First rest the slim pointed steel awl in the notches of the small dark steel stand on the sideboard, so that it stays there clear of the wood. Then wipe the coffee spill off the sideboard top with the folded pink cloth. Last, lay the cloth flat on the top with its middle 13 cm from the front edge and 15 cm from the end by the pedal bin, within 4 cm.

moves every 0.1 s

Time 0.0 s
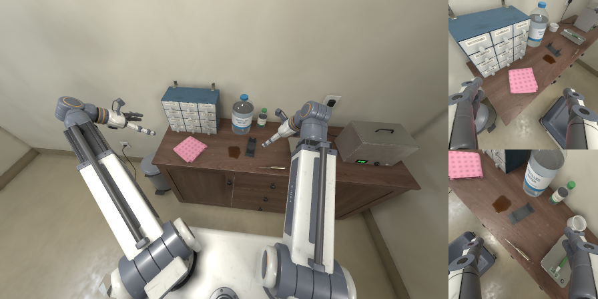C552 R554628379482587547571479567126t500425646i512574647m488574647e559583327 L407620385559567544565493424126t500575645i512426647m488426647e387584340

R500499499 L500499499
Lt500502499i500498499m500498499
Lt500510494i500490495m500490495
Lt500519488i500480489m500480489
Lt500523482i500475484m500475484
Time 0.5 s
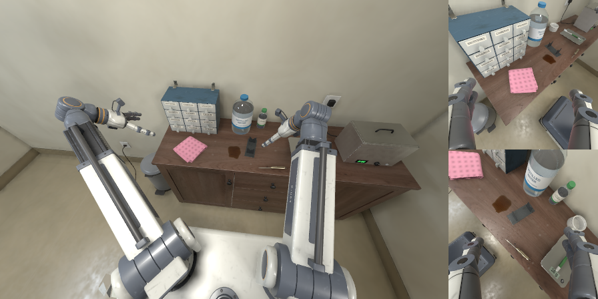C552 R554628379482587546571479567126t500425646i512574647m488574647e559583327 L407620385559567544565493424126t500587638i512414640m488414640e387584340

Lt500519485i500480486m500480486
Lt500511490
hold
hold
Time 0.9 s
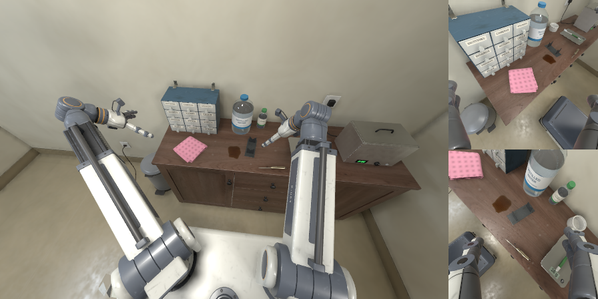C552 R554628379482587547571479567126t500425646i512574647m488574647e559583327 L407620385559567544565493424126t500602626i512398629m488398629e387584340

hold
hold
hold
hold
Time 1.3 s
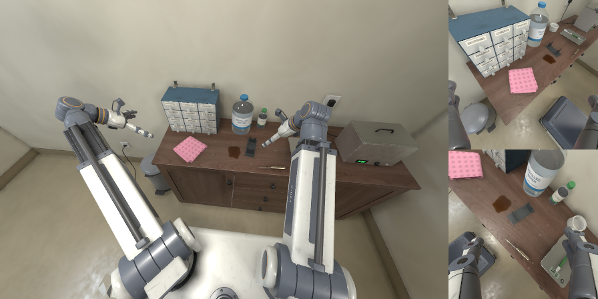C552 R554628379482587547571479567126t500425646i512574647m488574647e559583327 L407620385559567544565493424126t500602626i512398629m488398629e387584340

hold
hold
hold
hold
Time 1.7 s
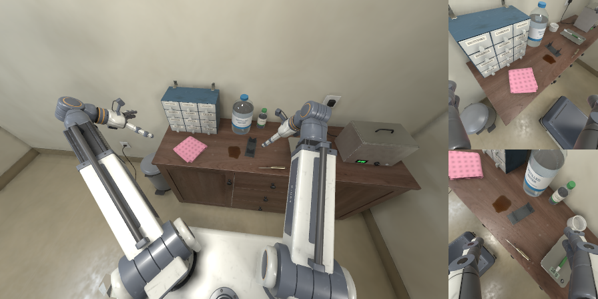C552 R554628379482587547571479567126t500425646i512574647m488574647e559583327 L407620385559567544565493424126t500602626i512398629m488398629e387584340

hold
R501500500500499500500t500501500i500499500m500499500
R504507500500495500500t500509500i500491500m500491500
R508516499499490499500t500512500i500488500m500488500
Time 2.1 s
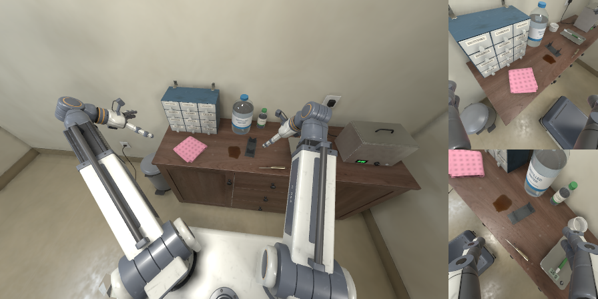C552 R555630379480587546568479570121t500430646i512569647m488569647e560584327 L407620385559567544565493424126t500602626i512398629m488398629e387584340

R514529497499483498500t500511500i500489500m500489500
R517539495499478497500t500508499i500490499m500490499
R519545494498475497500t500507500i500489500m500489500
R519546495498474497500t500506500i500489500m500489500
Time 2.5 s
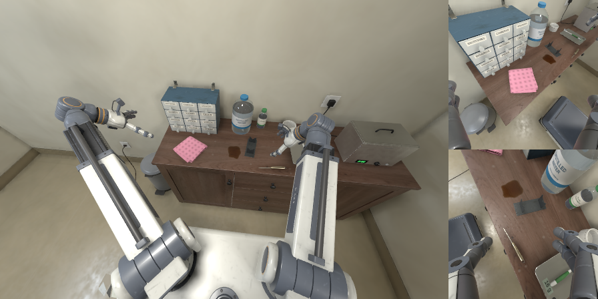C552 R561646377471589536543479588097t500441646i512555647m488555647e569594331 L407620385559567544565493424126t500602626i512398629m488398629e387584340

R519547496498474497500t500506500i500488500m500488500
R518548496498475497500t500507500i500489497m500489497
R516551496498477497500t500507500i500489493m500489493
R514552497498479497500t500508500i500488487m500488487
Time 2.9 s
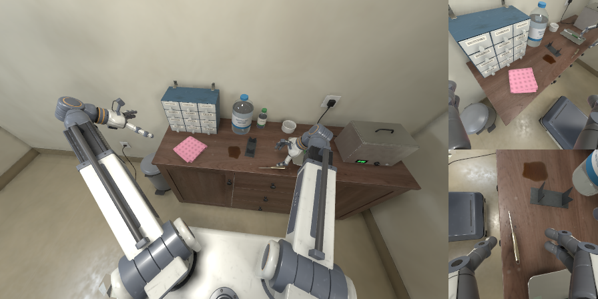C552 R568667375463590522510480597075t500449646i512540643m488540643e579609338 L407620385559567544565493424126t500602626i512398629m488398629e387584340

R510548497499483497500t500509498i500488486m500488486
R507540498499487498500t500509494i500489490m500489490
R505530498499491498500t500509491i500490495m500490495
R504520499500494499500t500510488i500497499m500497499
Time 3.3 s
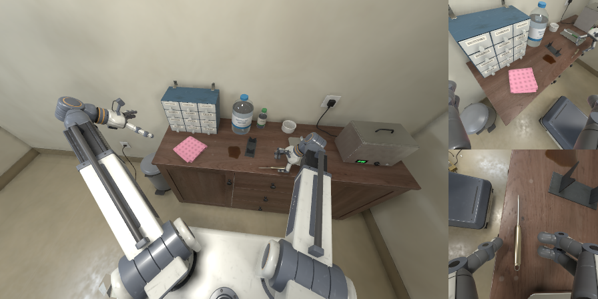C552 R571683374462592514492481598050t500460639i512527631m488527631e583622342 L407620385559567544565493424126t500602626i512398629m488398629e387584340

R502510499500497499500t500511489i500496500m500496500
Rt500510492
Rt500508496
Rt500506499
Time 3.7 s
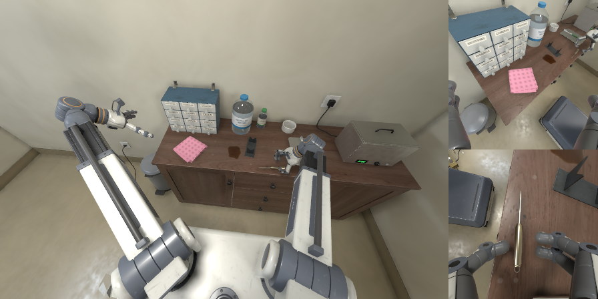C552 R571684374463592514490481598036t500472629i512525631m488525631e583624343 L407620385559567544565493424126t500602626i512398629m488398629e387584340

Rt500495503i500498499m500498499
Rt500502500i500499500m500499500
hold
R500498499
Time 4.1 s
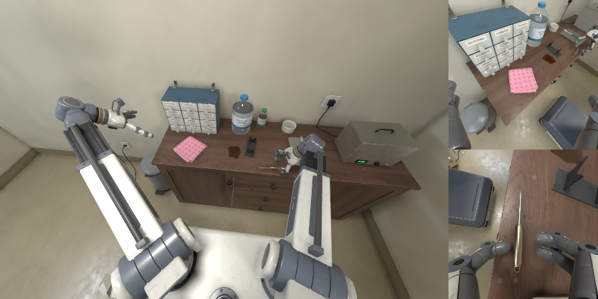C552 R571684374463592514491481598033t500474630i512524631m488524631e583624343 L407620385559567544565493424126t500602626i512398629m488398629e387584340

hold
hold
hold
R500500499
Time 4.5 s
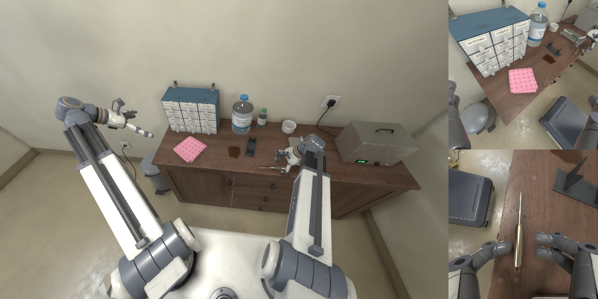C552 R571684374463592514491481598032t500475629i512524631m488524631e583624343 L407620385559567544565493424126t500602626i512398629m488398629e387584340

R499502499
R499504499500499500500
R498505499
R498505498
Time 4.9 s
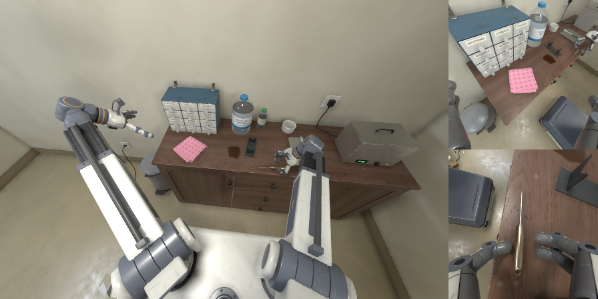C552 R570686374463592513490481598032t500475629i512524631m488524631e583625343 L407620385559567544565493424126t500602626i512398629m488398629e387584340

R498504498
R498504498
R498505499500499500500
R499505499
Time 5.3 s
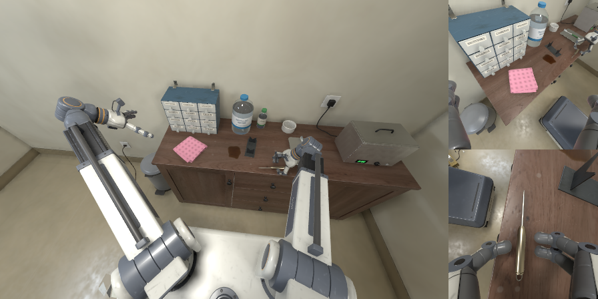C552 R569688373462592513489481598032t500475629i512524631m488524631e582627343 L407620385559567544565493424126t500602626i512398629m488398629e387584340

R500505499
R500505499
R500505500
R500505500
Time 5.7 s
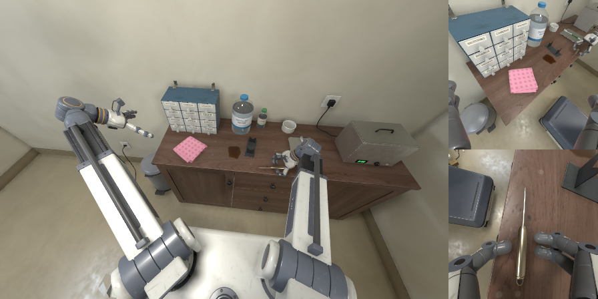C552 R569691373462592513489481598032t500475629i512524631m488524631e582629343 L407620385559567544565493424126t500602626i512398629m488398629e387584340

R500505500
R500505499
R500505499
R500505499
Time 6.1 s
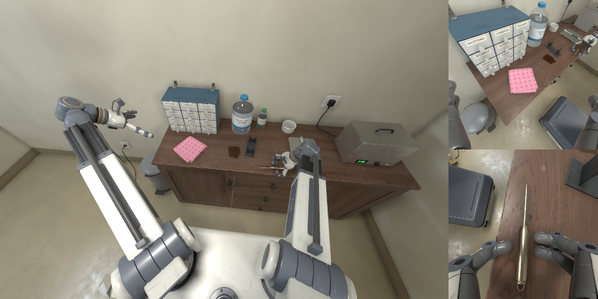C552 R569693373462592513489482598032t500475629i512524631m488524631e582631343 L407620385559567544565493424126t500602626i512398629m488398629e387584340

R500505500
R500498500
Rt500499502
Rt500499502
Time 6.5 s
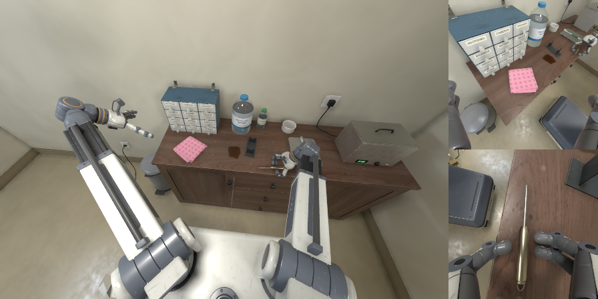C552 R569693373463592513489482598032t500475629i512524631m488524631e582631343 L407620385559567544565493424126t500602626i512398629m488398629e387584340

hold
hold
hold
R501499500t500505500i500495500m500495500
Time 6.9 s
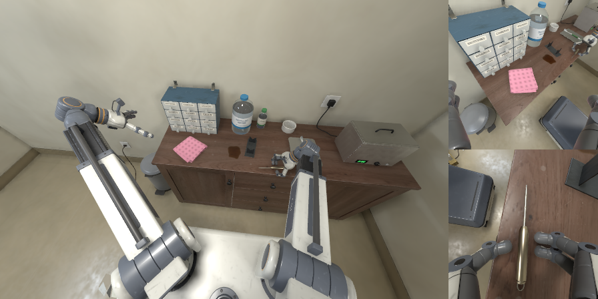C552 R569693373462592513489482598032t500475630i512524631m488524631e582631343 L407620385559567544565493424126t500602626i512398629m488398629e387584340

hold
Ri500495500m500495500
Rt500503500i500495500m500495500
Rt500502500i500495500m500495500
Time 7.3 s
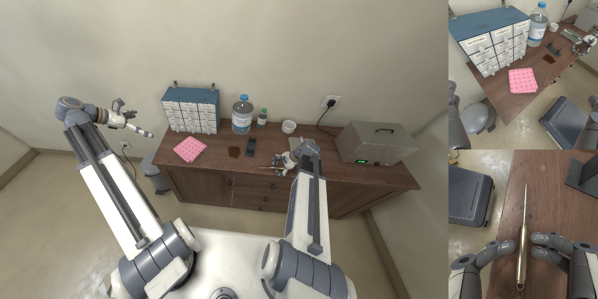C552 R569693373462592513489482598020t500480630i512518631m488518631e582631343 L407620385559567544565493424126t500602626i512398629m488398629e387584340

Rt500503500i500495500m500495500
Rt500503500i500495500m500495500
Rt500504500i500495500m500495500
Rt500504500i500495500m500495500
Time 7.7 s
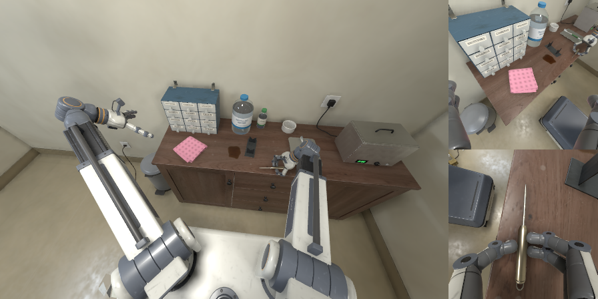C552 R569693373462592513489482598012t500483630i512512631m488512631e582631343 L407620385559567544565493424126t500602626i512398629m488398629e387584340

Rt500504500i500495500m500495500
Rt500501499i500498499m500499499
R500500499t500503497i500496498m500497498
Rt500506495i500494496m500495496
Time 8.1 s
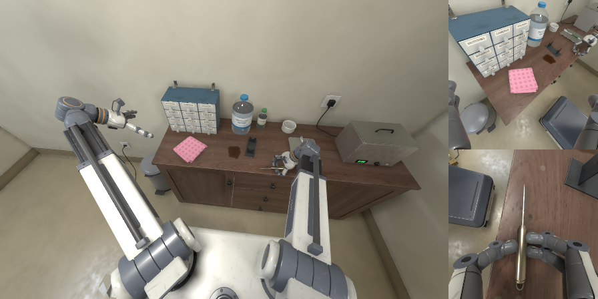C552 R569693373462592513489481598010t500484630i512511631m488511631e582631343 L407620385559567544565493424126t500602626i512398629m488398629e387584340

Rt500507495
R500496499t500508496i500492496m500493497
R500489499
R498478502500504500500m500494497
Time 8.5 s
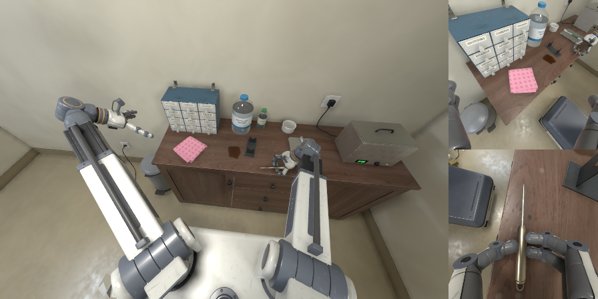C552 R569691373463592513489481598009t500484630i512511631m488510631e582630343 L407620385559567544565493424126t500602626i512398629m488398629e387584340

R494468506499512500500
R490466510499519500500
R487473513499524500500
R487480515498526500500
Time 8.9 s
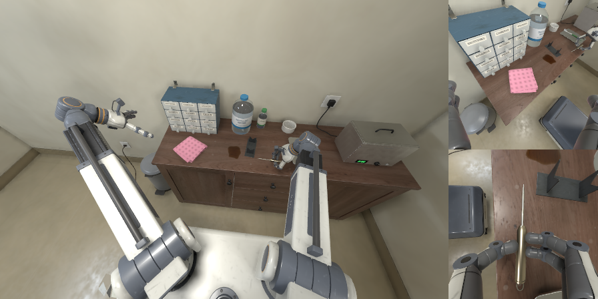C552 R565679378468592521516483597009t500484630i512511631m488510630e577620342 L407620385559567544565493424126t500602626i512398629m488398629e387584340

R486483515498527500500
R486485516498527500500
R485490516498527500500
R485495517498527500500
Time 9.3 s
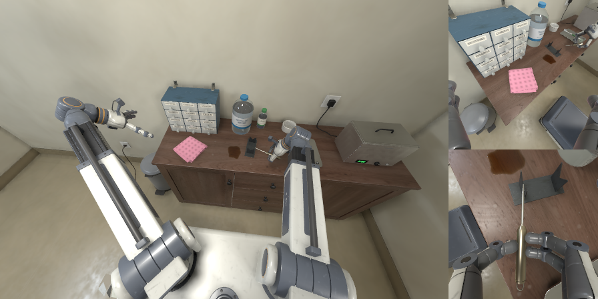C552 R560675385478593528551486585008t500484630i512510631m488510630e568616343 L407620385559567544565493424126t500602626i512398629m488398629e387584340

R485498518499527501500
R484499518499527501500
R484499518498527501500
R484499518498526501500
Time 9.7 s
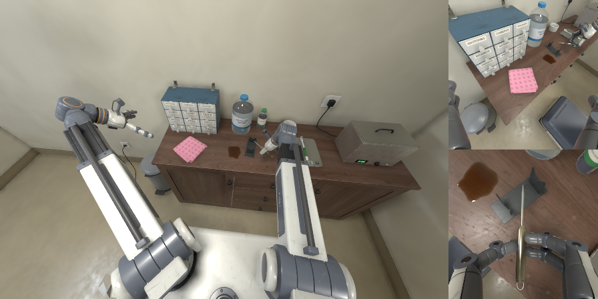C552 R554675393489594532579489560009t500484630i512510631m488510630e558615347 L407620385559567544565493424126t500602626i512398629m488398629e387584340

R484499519498526501500
R484500519499526501500
R483501520499527501500t500509495m500494497
R482502521499527502500
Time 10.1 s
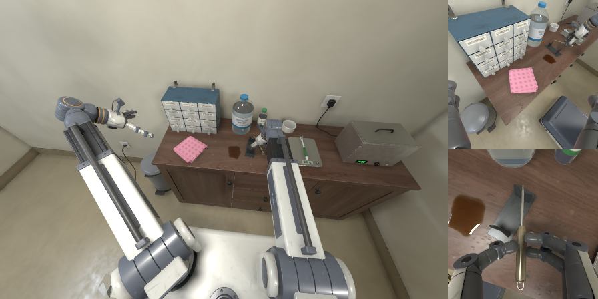C552 R547675401500595532596491528009t500484630i512510631m488510630e547615355 L407620385559567544565493424126t500602626i512398629m488398629e387584340

R482503522499527502500
R483503520499525502500
R485502517499522502500
R488501514499517502500
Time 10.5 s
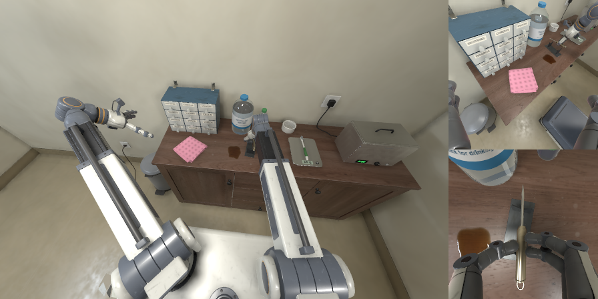C552 R541677409508595529600493495008t500484630i512510631m488510630e538616365 L407620385559567544565493424126t500602626i512398629m488398629e387584340

R492500510500513501500
R495500506500508501500
hold
hold
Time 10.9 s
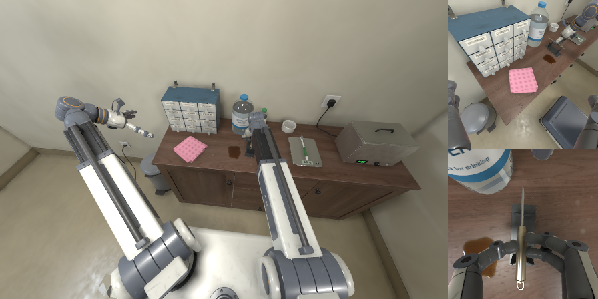C552 R539677411510596528599494486008t500484630i512510631m488510630e534617369 L407620385559567544565493424126t500602626i512398629m488398629e387584340

hold
hold
hold
R501498499
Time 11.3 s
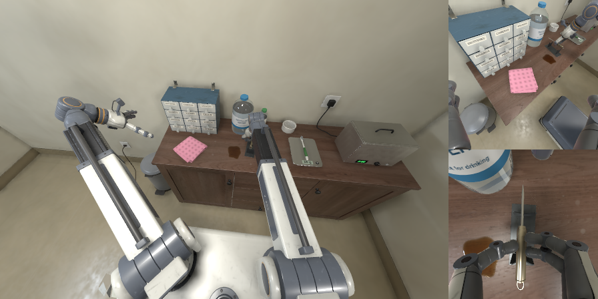C552 R539677411510596528599494486008t500484630i512510631m488510630e535617369 L407620385559567544565493424126t500602626i512398629m488398629e387584340

hold
hold
hold
R501500499
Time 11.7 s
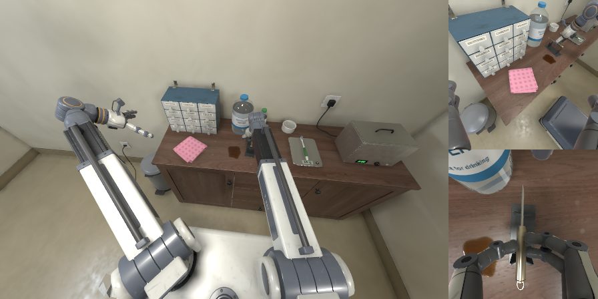C552 R539677411510596528599494486008t500484630i512510631m488510630e535617369 L407620385559567544565493424126t500602626i512398629m488398629e387584340

R501502498
R501504498
R501505498
R501505498500501500500
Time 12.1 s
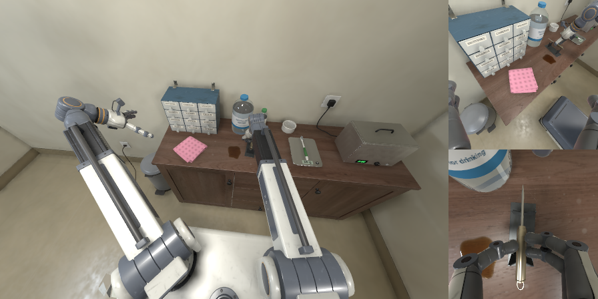C552 R539679411510596528599494486008t500484630i512510631m488510630e535618369 L407620385559567544565493424126t500602626i512398629m488398629e387584340

R500505498
R500505498
R500505499
R501504499
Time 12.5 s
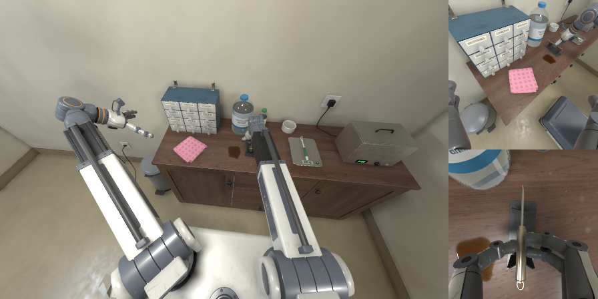C552 R539682411510596528599494485008t500484630i512510631m488510630e535620368 L407620385559567544565493424126t500602626i512398629m488398629e387584340

R500504499
R500504499
R500505500
R501505500
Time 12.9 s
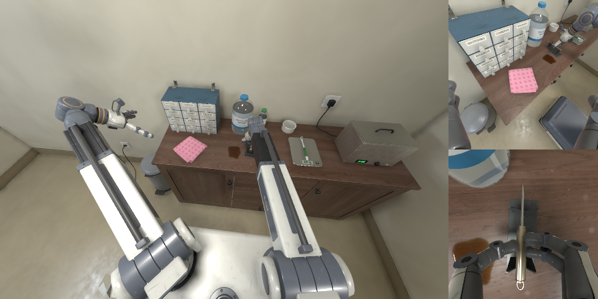C552 R539684411510596528599494485008t500484630i512510631m488510630e535622368 L407620385559567544565493424126t500602626i512398629m488398629e387584340

R501505499
R500505499
R500498499
hold
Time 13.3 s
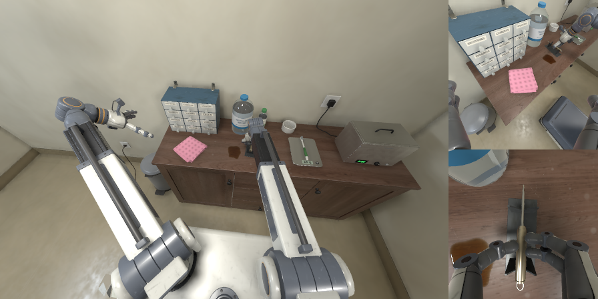C552 R539685411510596528599494485008t500484630i512510630m488510630e535623369 L407620385559567544565493424126t500602626i512398629m488398629e387584340

hold
hold
hold
hold
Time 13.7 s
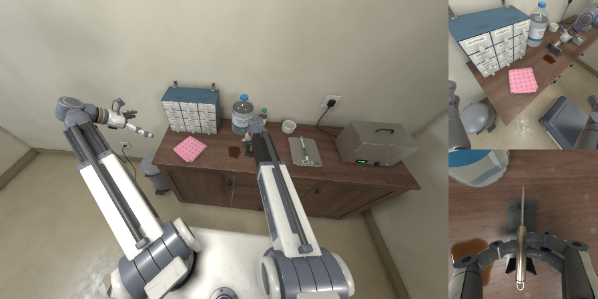C552 R539685411510596528599494485008t500484630i512510630m488510630e535623368 L407620385559567544565493424126t500602626i512398629m488398629e387584340

Rt500505497i500496498m500497499 L507507503499499502500
Rt500501500i500499500m500499500 L514516508497498504500
Rt500499500i500501500m500501500 L524529514494496508500
Rt500497500i500503500m500503500 L530538518492495510500
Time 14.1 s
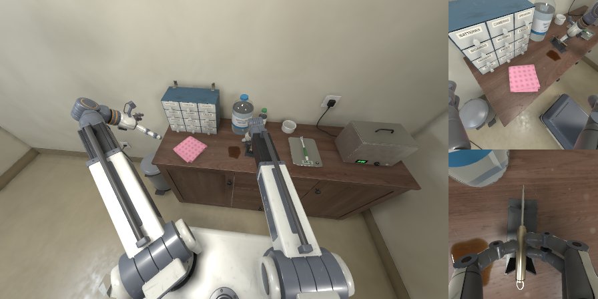C552 R539685411510596528599494485010t500484630i512511631m488511631e535623369 L414629389552574542568494427126t500602626i512398629m488398629e394587343

Rt500496500i500505500m500504500 L535543521491494512500
R500498499t500493500i500509500m500509500 L535544521491494512500
R500492498t500491499i500512500m500512500 L535544521492494512500
R500484497t500494499 L534545521492494511500
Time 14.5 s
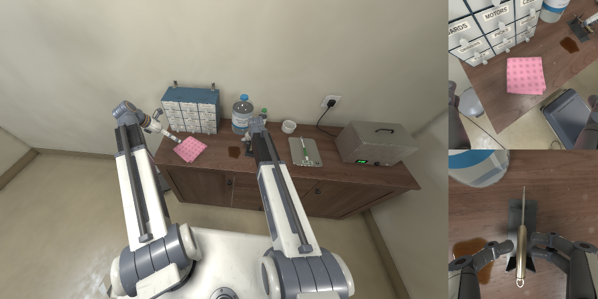C552 R539683410510596528599494485027t500476630i512520631m488520631e535622368 L427648398536586536574496433126t500602626i512398629m488398629e413596352

R501469495501498500500 L532546520492495511500
R503456492502496501500m500503500 L529548518492495510500
R510451486503492502500 L525550514493495509500
R516455482505488502500 L521552512494496508500
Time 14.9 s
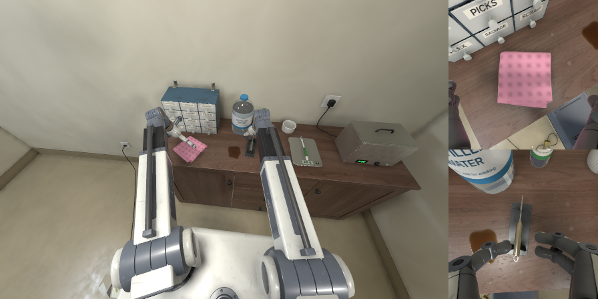C552 R541667407506595532600496493033t500474629i512524631m488524631e537610363 L438669405522594527579499439126t500602626i512398629m488398629e429609363

R519462481507486503500 L516548509495497507500
R520468481508484504500 L512540507496497506500
R520476481508483504500 L509529505498498504500
R520482482508483503500 L507521503499499503500
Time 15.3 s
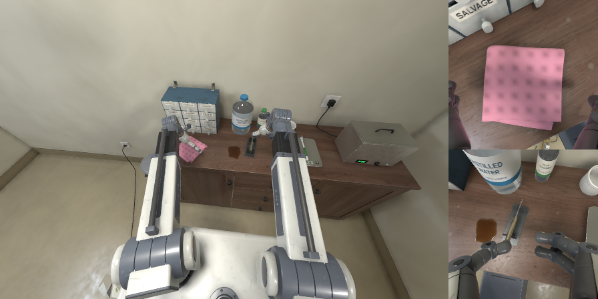C552 R549655399493591542599501515033t500474629i512524631m488524631e549601350 L442685408514596523581502441126t500602626i512398629m488398629e437621369

R518487483508484503500 L504511501
R518490484508484503500
R517492484507484504500
R518492484507484504500
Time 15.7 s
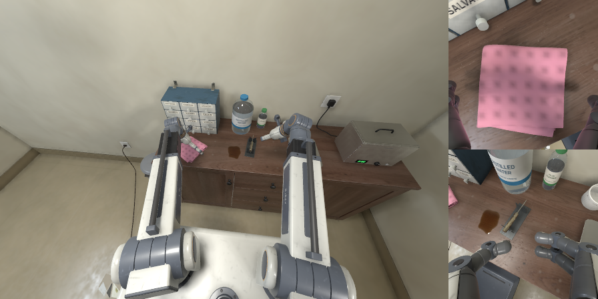C552 R556651393478585548593503537033t500474629i512524631m488524631e561601341 L443687408513596523581503441126t500602626i512398629m488398629e439624370

R518492484508483504500
R518492484508483503500
R517492484508484503500
R516492485507484503500
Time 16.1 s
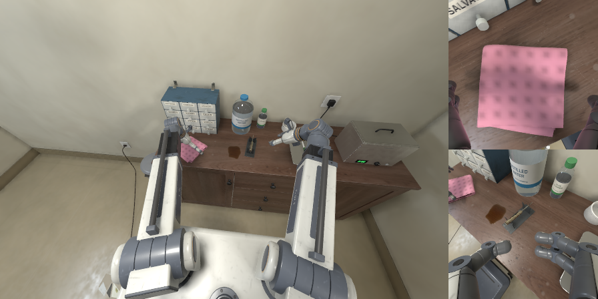C552 R562648387463578550582502557033t500474629i512525631m488524631e574602334 L443687408513596523581503442126t500602626i512398629m488398629e439624370

R515493486506485503500
R514494488506487503500
R511495490505490502500
R507496493503493502500
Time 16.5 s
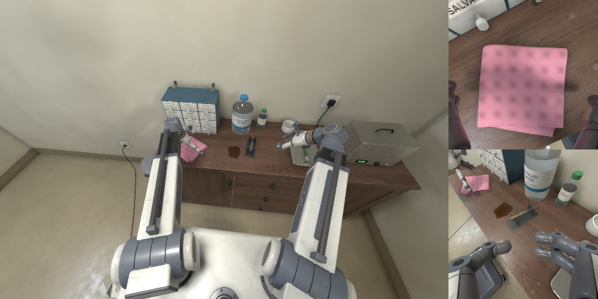C552 R567646383452573549571500571033t500474629i512525631m488524631e584603331 L443687408513596523581503442126t500602626i512398629m488398629e439624370

R503497496
hold
R500499499500500500500
hold
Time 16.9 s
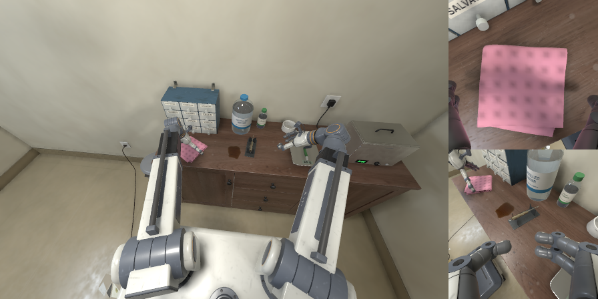C552 R568646383450572548570500572033t500474629i512525631m488524631e586603331 L443687408513596523581503442126t500602626i512398629m488398629e439624370

hold
hold
hold
R499499499 L500498499
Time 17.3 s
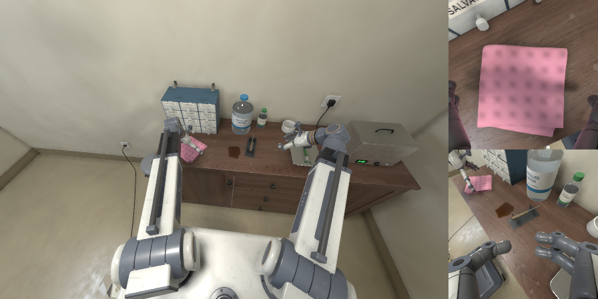C552 R568646383450572548570500572033t500474629i512525631m488524631e586603331 L443687408513596523581503442126t500602626i512398629m488398629e439624370

L500497499
hold
hold
L499499499
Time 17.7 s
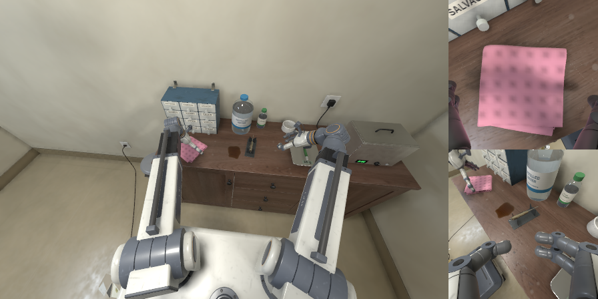C552 R568646382450572548570500572033t500474629i512525631m488524631e585603331 L443686408513596523581503442126t500602626i512398629m488398629e439623370

hold
L500500500
L501501502499501500500
L501503503
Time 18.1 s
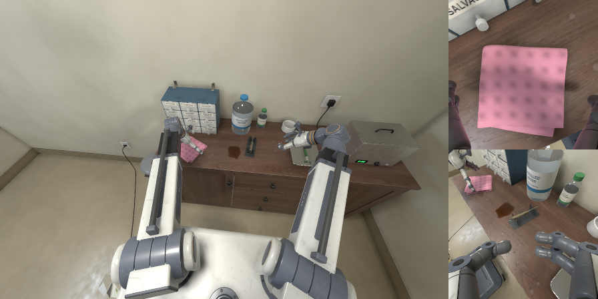C552 R568646382450572548570500572033t500474629i512525631m488524631e585603331 L443687409513597522581502441126t500602626i512398629m488398629e439624370

L500504503500501500500
L500504502500501500500
L500504501
L501505500
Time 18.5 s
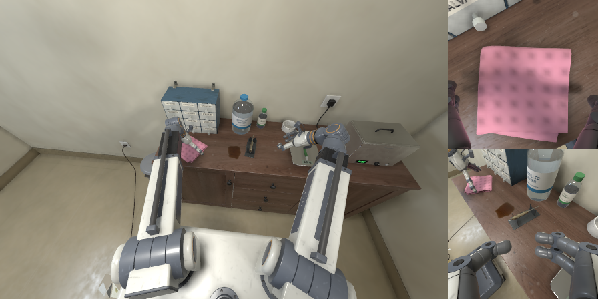C552 R568646382450572548570500572033t500474629i512525631m488524631e585603331 L443689410514597522580502440126t500602626i512398629m488398629e438625372

L500505499
L500505499
L500505499
L500505500
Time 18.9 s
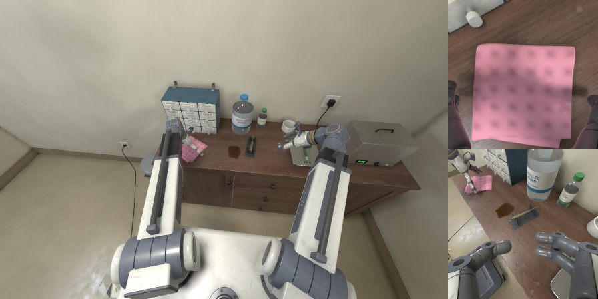C552 R568646382450572548570500572033t500474629i512525631m488524631e585603331 L443692409514597521580502440126t500602626i512398629m488398629e439627372

L500504500
L500505499
L500505499
L500505499
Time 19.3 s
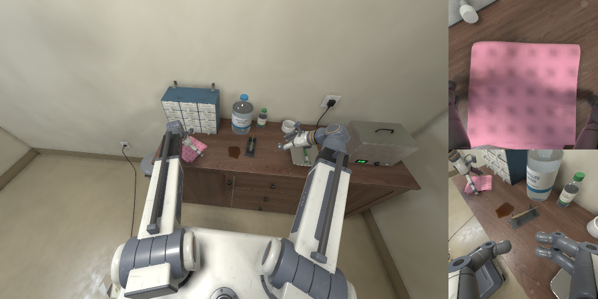C552 R568646382450572548570500572033t500474629i512525631m488524631e585603331 L443694410514597522580502440126t500602626i512398629m488398629e439630372

L500505499
L500505499
L500504500
L500498499
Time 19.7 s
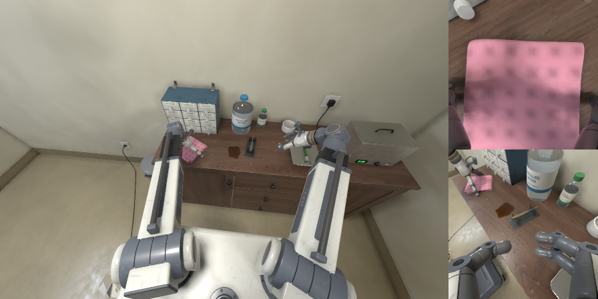C552 R568646383450572548570500572033t500474629i512525631m488524631e585603331 L443696410514597521580502440126t500602625i512398629m488397628e438631372

hold
hold
L500499500
hold
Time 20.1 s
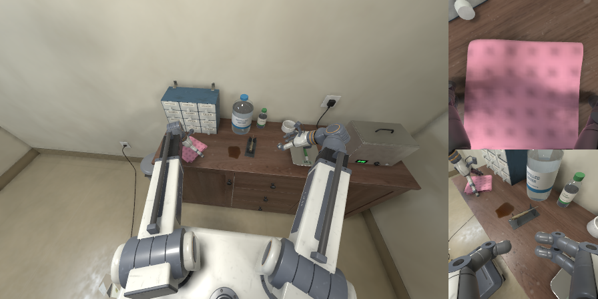C552 R568646382450572548570500572033t500474629i512525631m488524631e585603331 L443695409514597521580502440126t500602625i512398629m488397628e439631372

hold
L499498500t500495505i500505503m500506504
L499496500t500488511i500513508m500514509
L500495500t500488510i500513508
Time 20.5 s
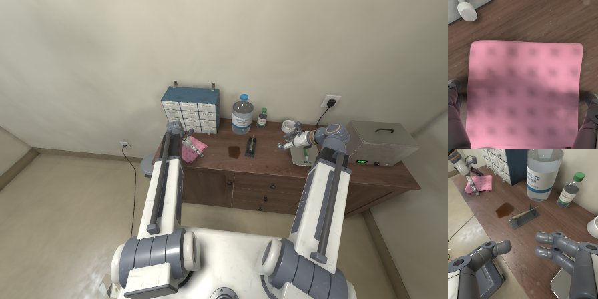C552 R568646382450572548570500572033t500474629i512525631m488524631e585603331 L443694410514597521580502440126t500598630i512406634m488404633e438630372

L500496499t500486511i500512508m500513508
L500498499t500491506i500509506m500511507
Lt500492506i500506504m500507505
L500500500t500495503i500501500m500506504
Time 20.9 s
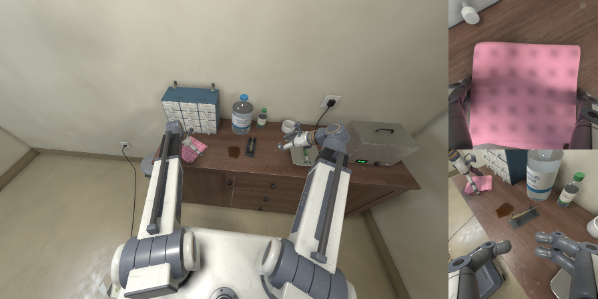C552 R568646383450572548570500572033t500474629i512525631m488524631e585603331 L443693410514597522580502440126t500591636i512414639m488411638e438629372

Li500502501m500502501
Lt500493504i500504502m500504502
Li500505503
hold
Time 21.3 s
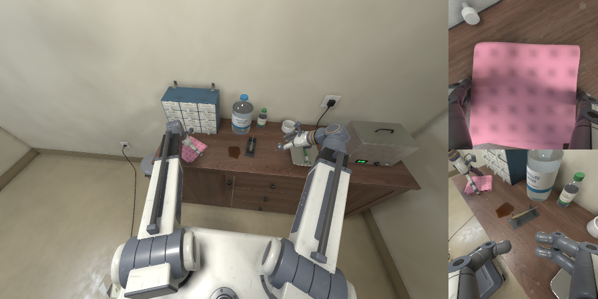C552 R568646383450572548570500572033t500474629i512525631m488524631e585603331 L443693410514597521580502440126t500591636i512414639m488411638e438629373

hold
L504498498501503501500
L509495497501506501500
L516495496500509500500
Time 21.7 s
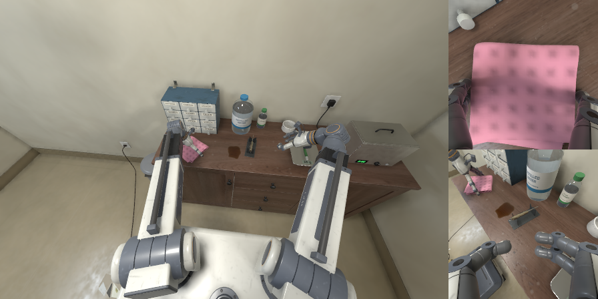C552 R568646382450572548570500572033t500474629i512525631m488524631e585603331 L445692409514597521577503436126t500589637i512414639m488412638e440628372

L522497495500512500500
L527499494500515500500
L531499493500517500500
L533499494500518500500i500506503m500505502
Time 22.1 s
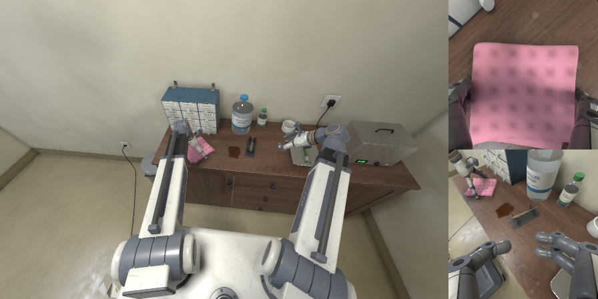C552 R568646382450572548570500572033t500474629i512525631m488524631e585603331 L456692407518597518562503421126t500589637i512413639m488412638e446628372

L533499494500518500500
L533499496500519500500
L534499496500519500500
L534499497500518500500
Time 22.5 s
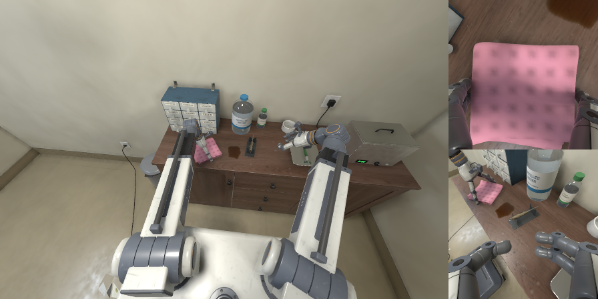C552 R568646382450572548570500572033t500474629i512525631m488524631e585603331 L470692405522597512539503408126t500589637i512414639m488412638e455628373

L534500497500518500500
L533500498500518500500
L533499499499519500500
L533499501500519499500
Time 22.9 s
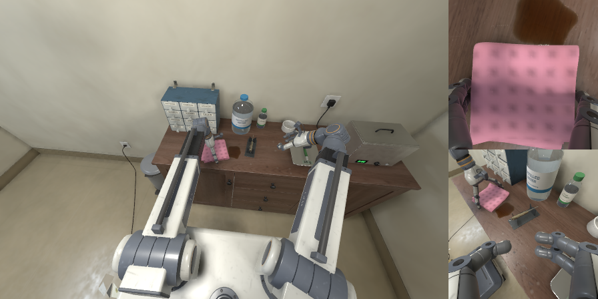C552 R568646382450572548570500572033t500474629i512525631m488524631e585603331 L483692405524597506514502401126t500589637i512414639m488412638e465628376

L534499502500518499500
L533499502500518500500
L533499502500518500500
L529499501500516500500t500496502i500506503
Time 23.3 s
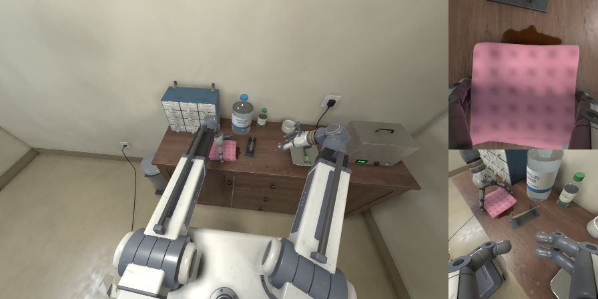C552 R568646382450572548570500572033t500474629i512525631m488524631e585603331 L497692405525597499488502401126t500589637i512414639m488413638e476628381

L525499501500514500500
L518498501500510500500
L512499500500507500500
L506499500
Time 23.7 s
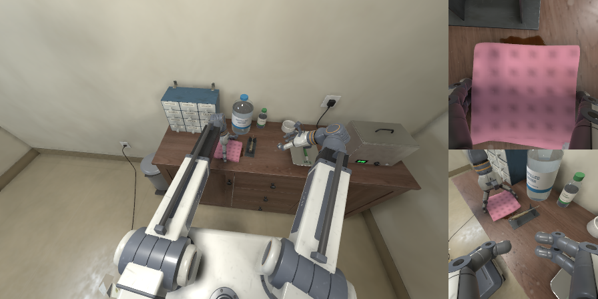C552 R568646382450572548570500572033t500474629i512525631m488524631e585603331 L503692406525597496475502403126t500590636i512414640m488413638e483628384

hold
hold
hold
L499498494
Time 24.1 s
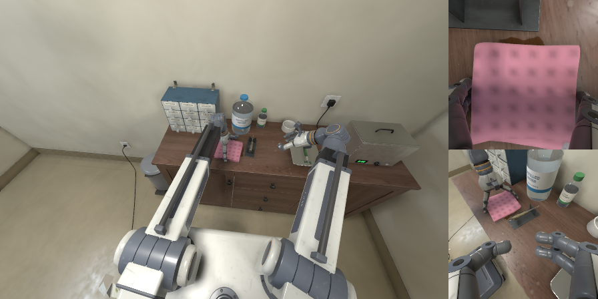C552 R568646382450572548570500572033t500474629i512525631m488524631e585603331 L504692406525597496475502403126t500590636i512414640m488413638e483628384

L498497489
L498498484
L498499483
L499499485
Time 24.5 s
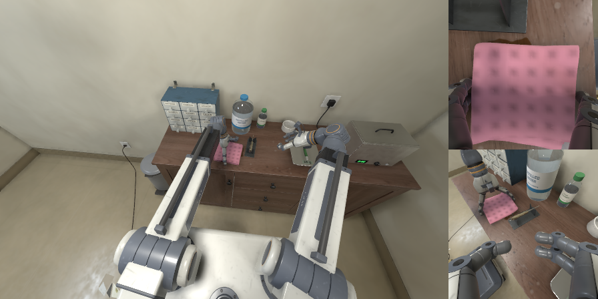C552 R568646382450572548570500572033t500474629i512525631m488524631e585603331 L503691400525597496475503403126t500589636i512414640m488413638e483628379

L500499491
L502499500
L504499508
L506499514
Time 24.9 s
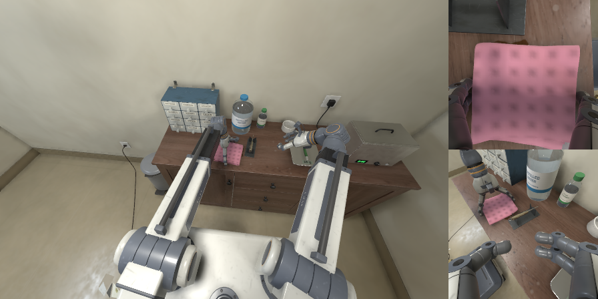C552 R568646383450572548570500572033t500474629i512525631m488524631e585603331 L504691401525597496475502403126t500590636i512415640m488414638e483628379

L507499516
L507499518
L507499518
L506499516
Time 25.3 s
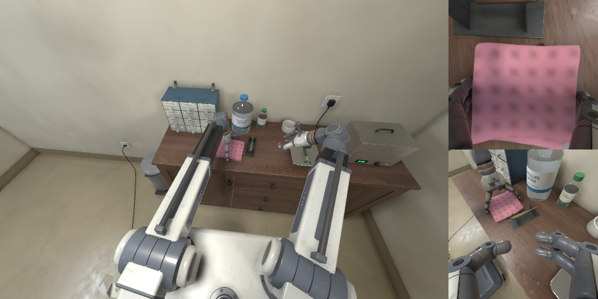C552 R568646383450572548570500572033t500474629i512525631m488524631e585603331 L507691408525597496475502403126t500590636i512415640m488414638e486628386

L504499512
L502499506
hold
hold
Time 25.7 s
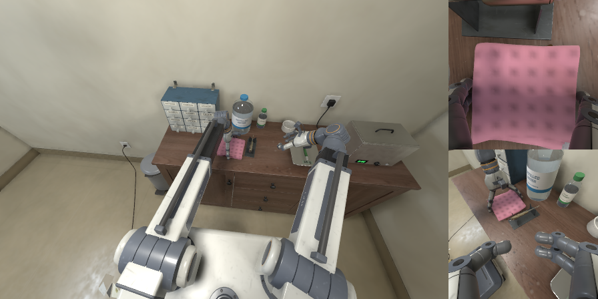C552 R568646382450572548570500572033t500474629i512525631m488524631e585603331 L508691411525597496475502403126t500590636i512415640m488414638e487628389

L500500494
L500500489
L499500482500501500500
L498499479
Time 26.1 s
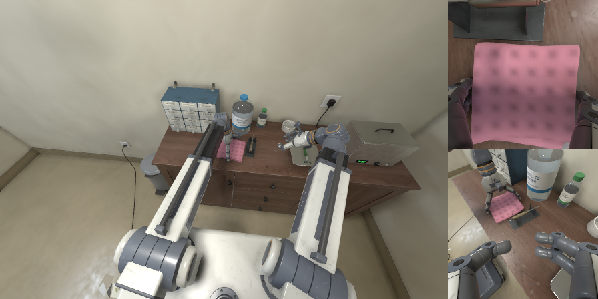C552 R568646382450572548570500572033t500474629i512525631m488524631e585603331 L508692406525597496475502403126t500590636i512415640m488414638e487628385

L497499477
L497499478
L498499483
L499499489
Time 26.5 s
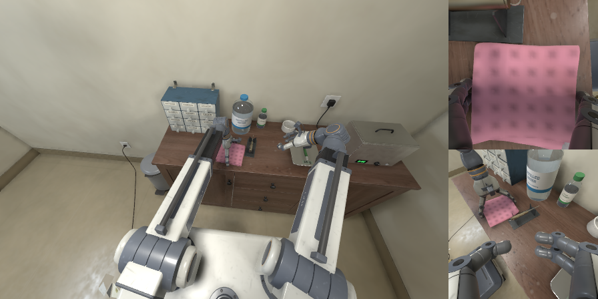C552 R568646382450572548570500572033t500474629i512525631m488524631e585603331 L507691398525597496475503403126t500590636i512415640m488413638e486628377

L501499499
L503499507
L504499514
L504499517
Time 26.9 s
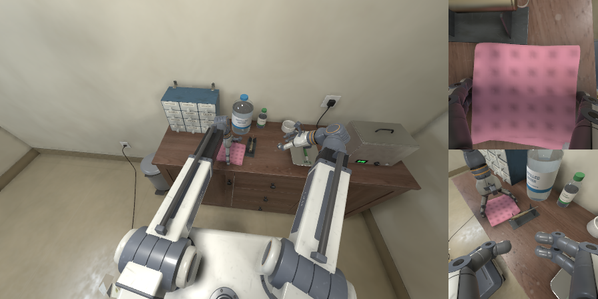C552 R568646382450572548570500572033t500474629i512525631m488524631e585603331 L508691402525597496475502403126t500590636i512415640m488414638e487628380

L504499519
L505499519
L504499516
L503499510
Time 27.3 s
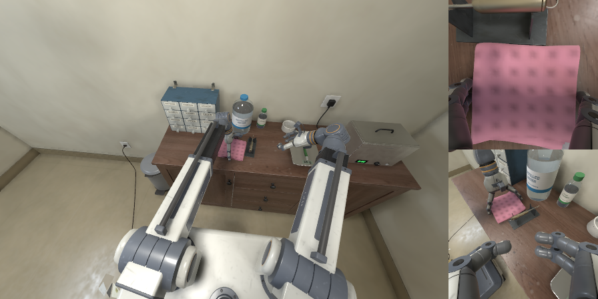C552 R568646382450572548570500572033t500474629i512525631m488524631e585603331 L510691409525597495475502403126t500590636i512415640m488414638e488628387

L500499500
L498499491t500494504i500504502m500502502
L495500483
L494500480
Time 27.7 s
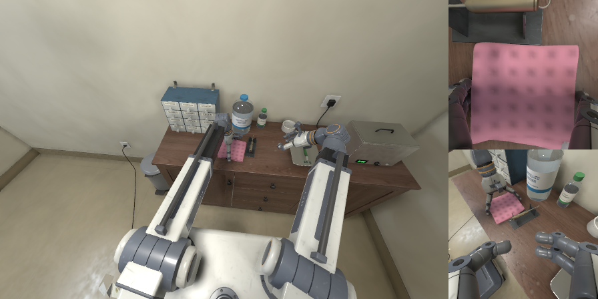C552 R568646382450572548570500572033t500474629i512525631m488524631e585603331 L509692405525597496475502403126t500589637i512414639m488412638e488628385

L494500480
L493499483t500496502i500506503m500505502
L492499489
L490499495
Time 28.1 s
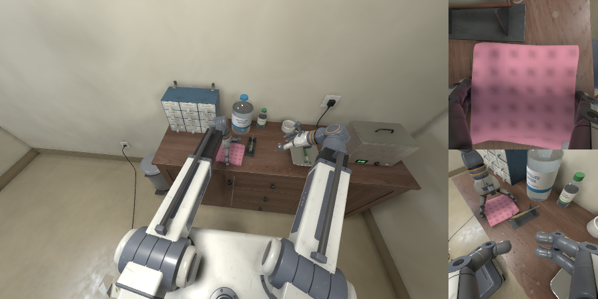C552 R568646382450572548570500572033t500474629i512525631m488524631e585603331 L506692399525597496475503403126t500589637i512414639m488413638e485628378

L487499501
L485499504
L487499506
L490499505
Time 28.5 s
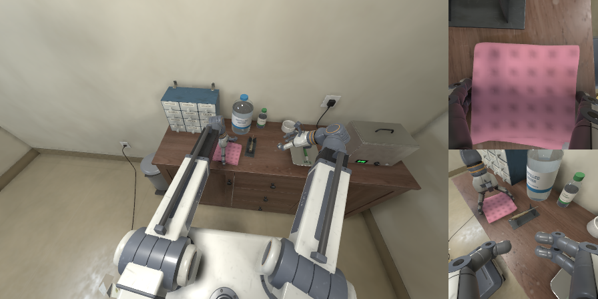C552 R568646382450572548570500572033t500474629i512525631m488524631e585603331 L501692401525597496475502403126t500590636i512415640m488413638e481628379

L494499503
hold
hold
hold
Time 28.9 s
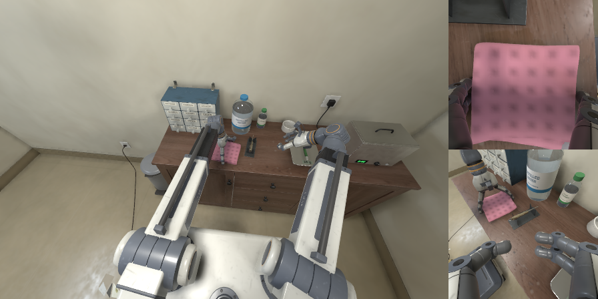C552 R568646382450572548570500572033t500474629i512525631m488524631e585603331 L500692402525597496475502403126t500590636i512415640m488413638e480628380

L493499500500499500500
L485498501
L475498502500498500500
L468499503500497500500
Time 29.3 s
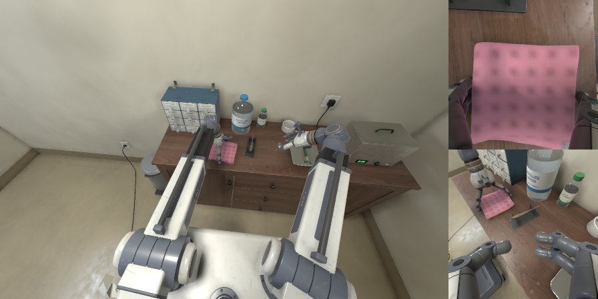C552 R568646382450572548570500572033t500474629i512525631m488524631e585603331 L493691402525597496477502403126t500589636i512415640m488413638e476628380

L459500503500497500500
L452500504500497500500
L448499504500496500500
L448499505500496500500
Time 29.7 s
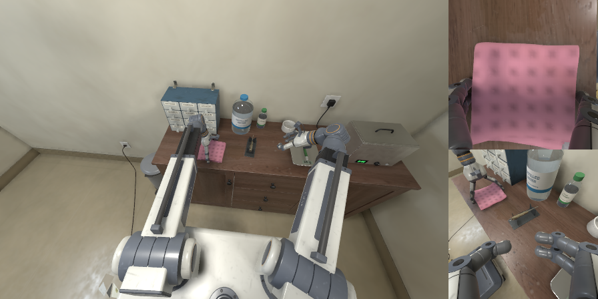C552 R568646382450572548570500572033t500474629i512525631m488524631e585603331 L474691404526597497482502402126t500589636i512415640m488413638e461628381

L448499505500496500500
L449499505500496500500
L449499505500496501500
L449499506500496501500
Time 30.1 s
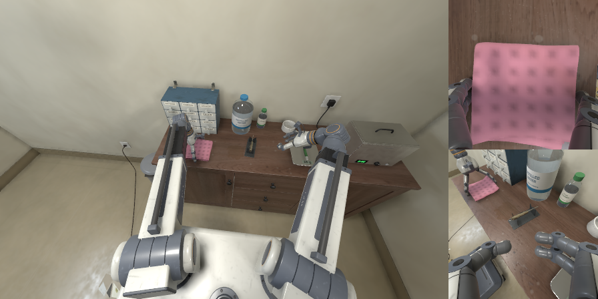C552 R568646382450572548570500572033t500474629i512525631m488524631e585603331 L454691406526597499487502401126t500589636i512415640m488413638e443628383

L449499507
L450499506500498500500
L455499505
L462499504
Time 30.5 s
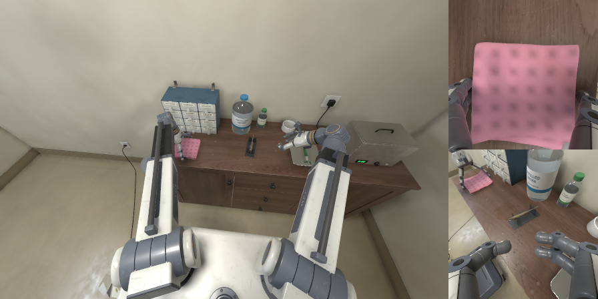C552 R568646382450572548570500572033t500474629i512525631m488524631e585603331 L435691409526597499489502401126t500589636i512415640m488413638e427628385

L472499503
L481499502
L490499500
hold
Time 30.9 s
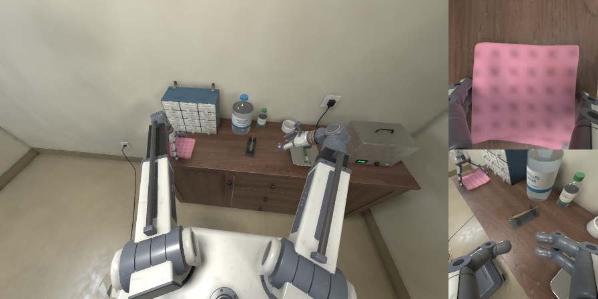C552 R568646382450572548570500572033t500474629i512525631m488524631e585603331 L428691410526597499489502401126t500589636i512415640m488413638e419628387

L500500499
hold
hold
hold
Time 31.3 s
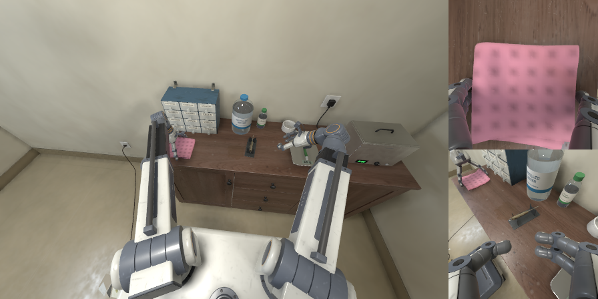C552 R568646382450572548570500572033t500474629i512525631m488524631e585603331 L428691410526597499489502401126t500589636i512415640m488413638e419628387

Lt500497502i500504502m500502501
Lt500499501i500501501m500501501
Lt500501499i500499499m500499499
Lt500502498i500498498m500498498
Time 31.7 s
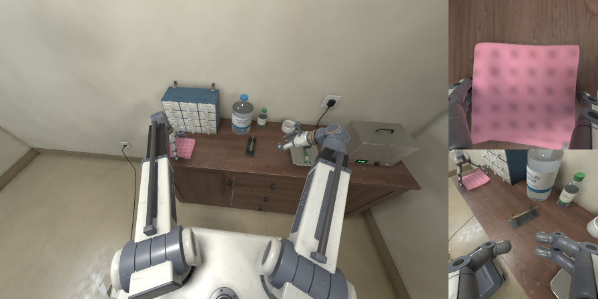C552 R568646382450572548570500572033t500474629i512525631m488524631e586603331 L428692410526597499489502401126t500591635i512414639m488412638e420628387

Lt500503497i500497497m500496497
Lt500504496i500495496m500495497
Lt500507494i500488493m500491495
Lm500492496
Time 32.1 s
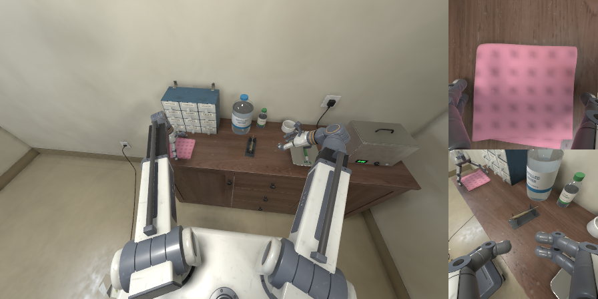C552 R568646382450572548570500572033t500474629i512525631m488524631e585603331 L428692410526597499489502401126t500596631i512406634m488406634e420628387

hold
Lm500497498
hold
L500498500
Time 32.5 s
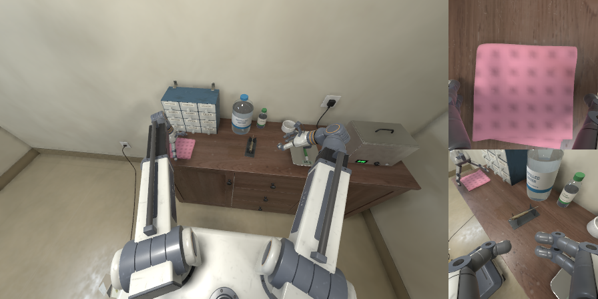C552 R568646382450572548570500572033t500474629i512525631m488524631e585603331 L428692410526597499489502401126t500598628i512401631m488401631e420628387

L500496500
L499491499
L499484497
L497470494
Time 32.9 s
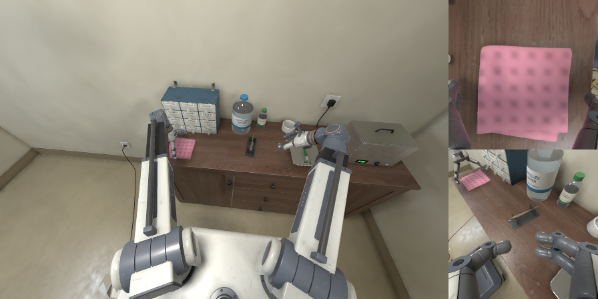C552 R568646382450572548570500572033t500474629i512525631m488524631e586603331 L428687409526597499489502401126t500599628i512401631m488402631e419625386

L495457490
L492451485
L490453481
L490459480500500500500
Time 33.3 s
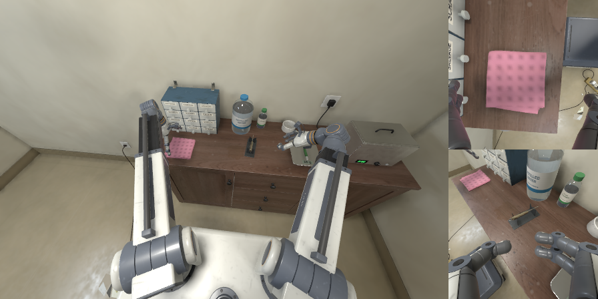C552 R568646382450572548570500572033t500474629i512525631m488524631e586603331 L425669404526597500489502401126t500599628i512401631m488402631e417611381

L491466481
L493474485
L495480489
L498489494
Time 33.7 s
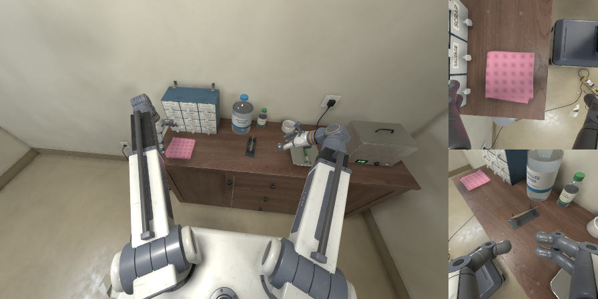C552 R568646382450572548570500572033t500474629i512525631m488524631e586603331 L422659398526597500490503401126t500599628i512401631m488402631e415602375

L499495497
hold
hold
hold
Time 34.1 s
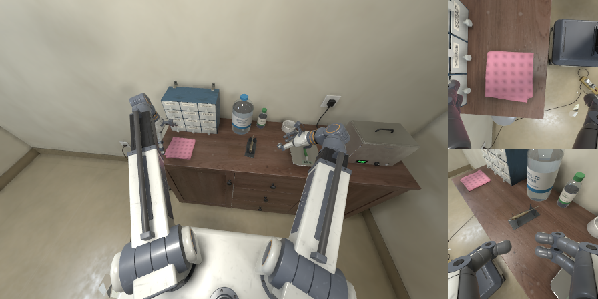C552 R568646382450572548570500572033t500474629i512525631m488524631e586603331 L422659398526597500489502401126t500599628i512401631m488402631e415601375

hold
hold
hold
hold
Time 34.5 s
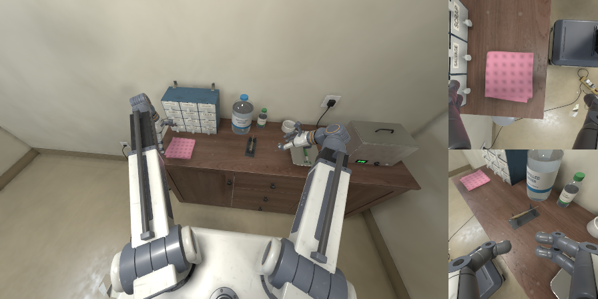C552 R568646382450572548570500572033t500474629i512525631m488524631e586603331 L422659398526597499489502401126t500599628i512401631m488402631e415601375

hold
hold
hold
hold
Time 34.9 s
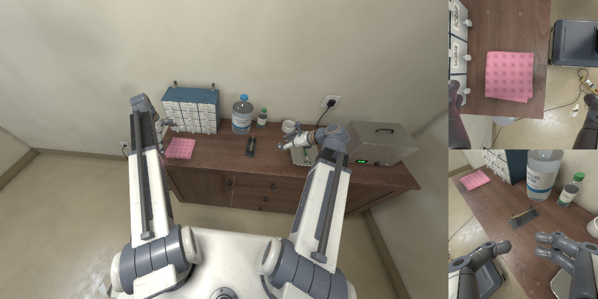C552 R568646382450572548570500572033t500474629i512525631m488524631e586603331 L422659398526597499489502401126t500599628i512401631m488402631e415601375

hold
hold
hold
hold
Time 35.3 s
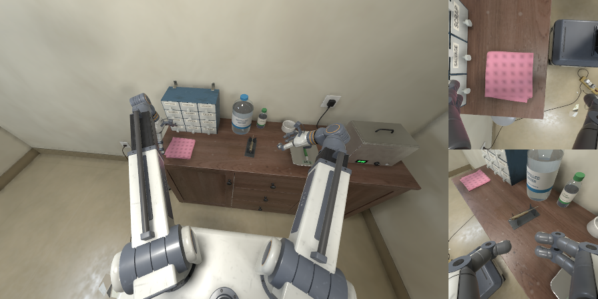C552 R568646382450572548570500572033t500474629i512525631m488524631e586603331 L422659398526597499489502401126t500599628i512401631m488402631e415601375

done
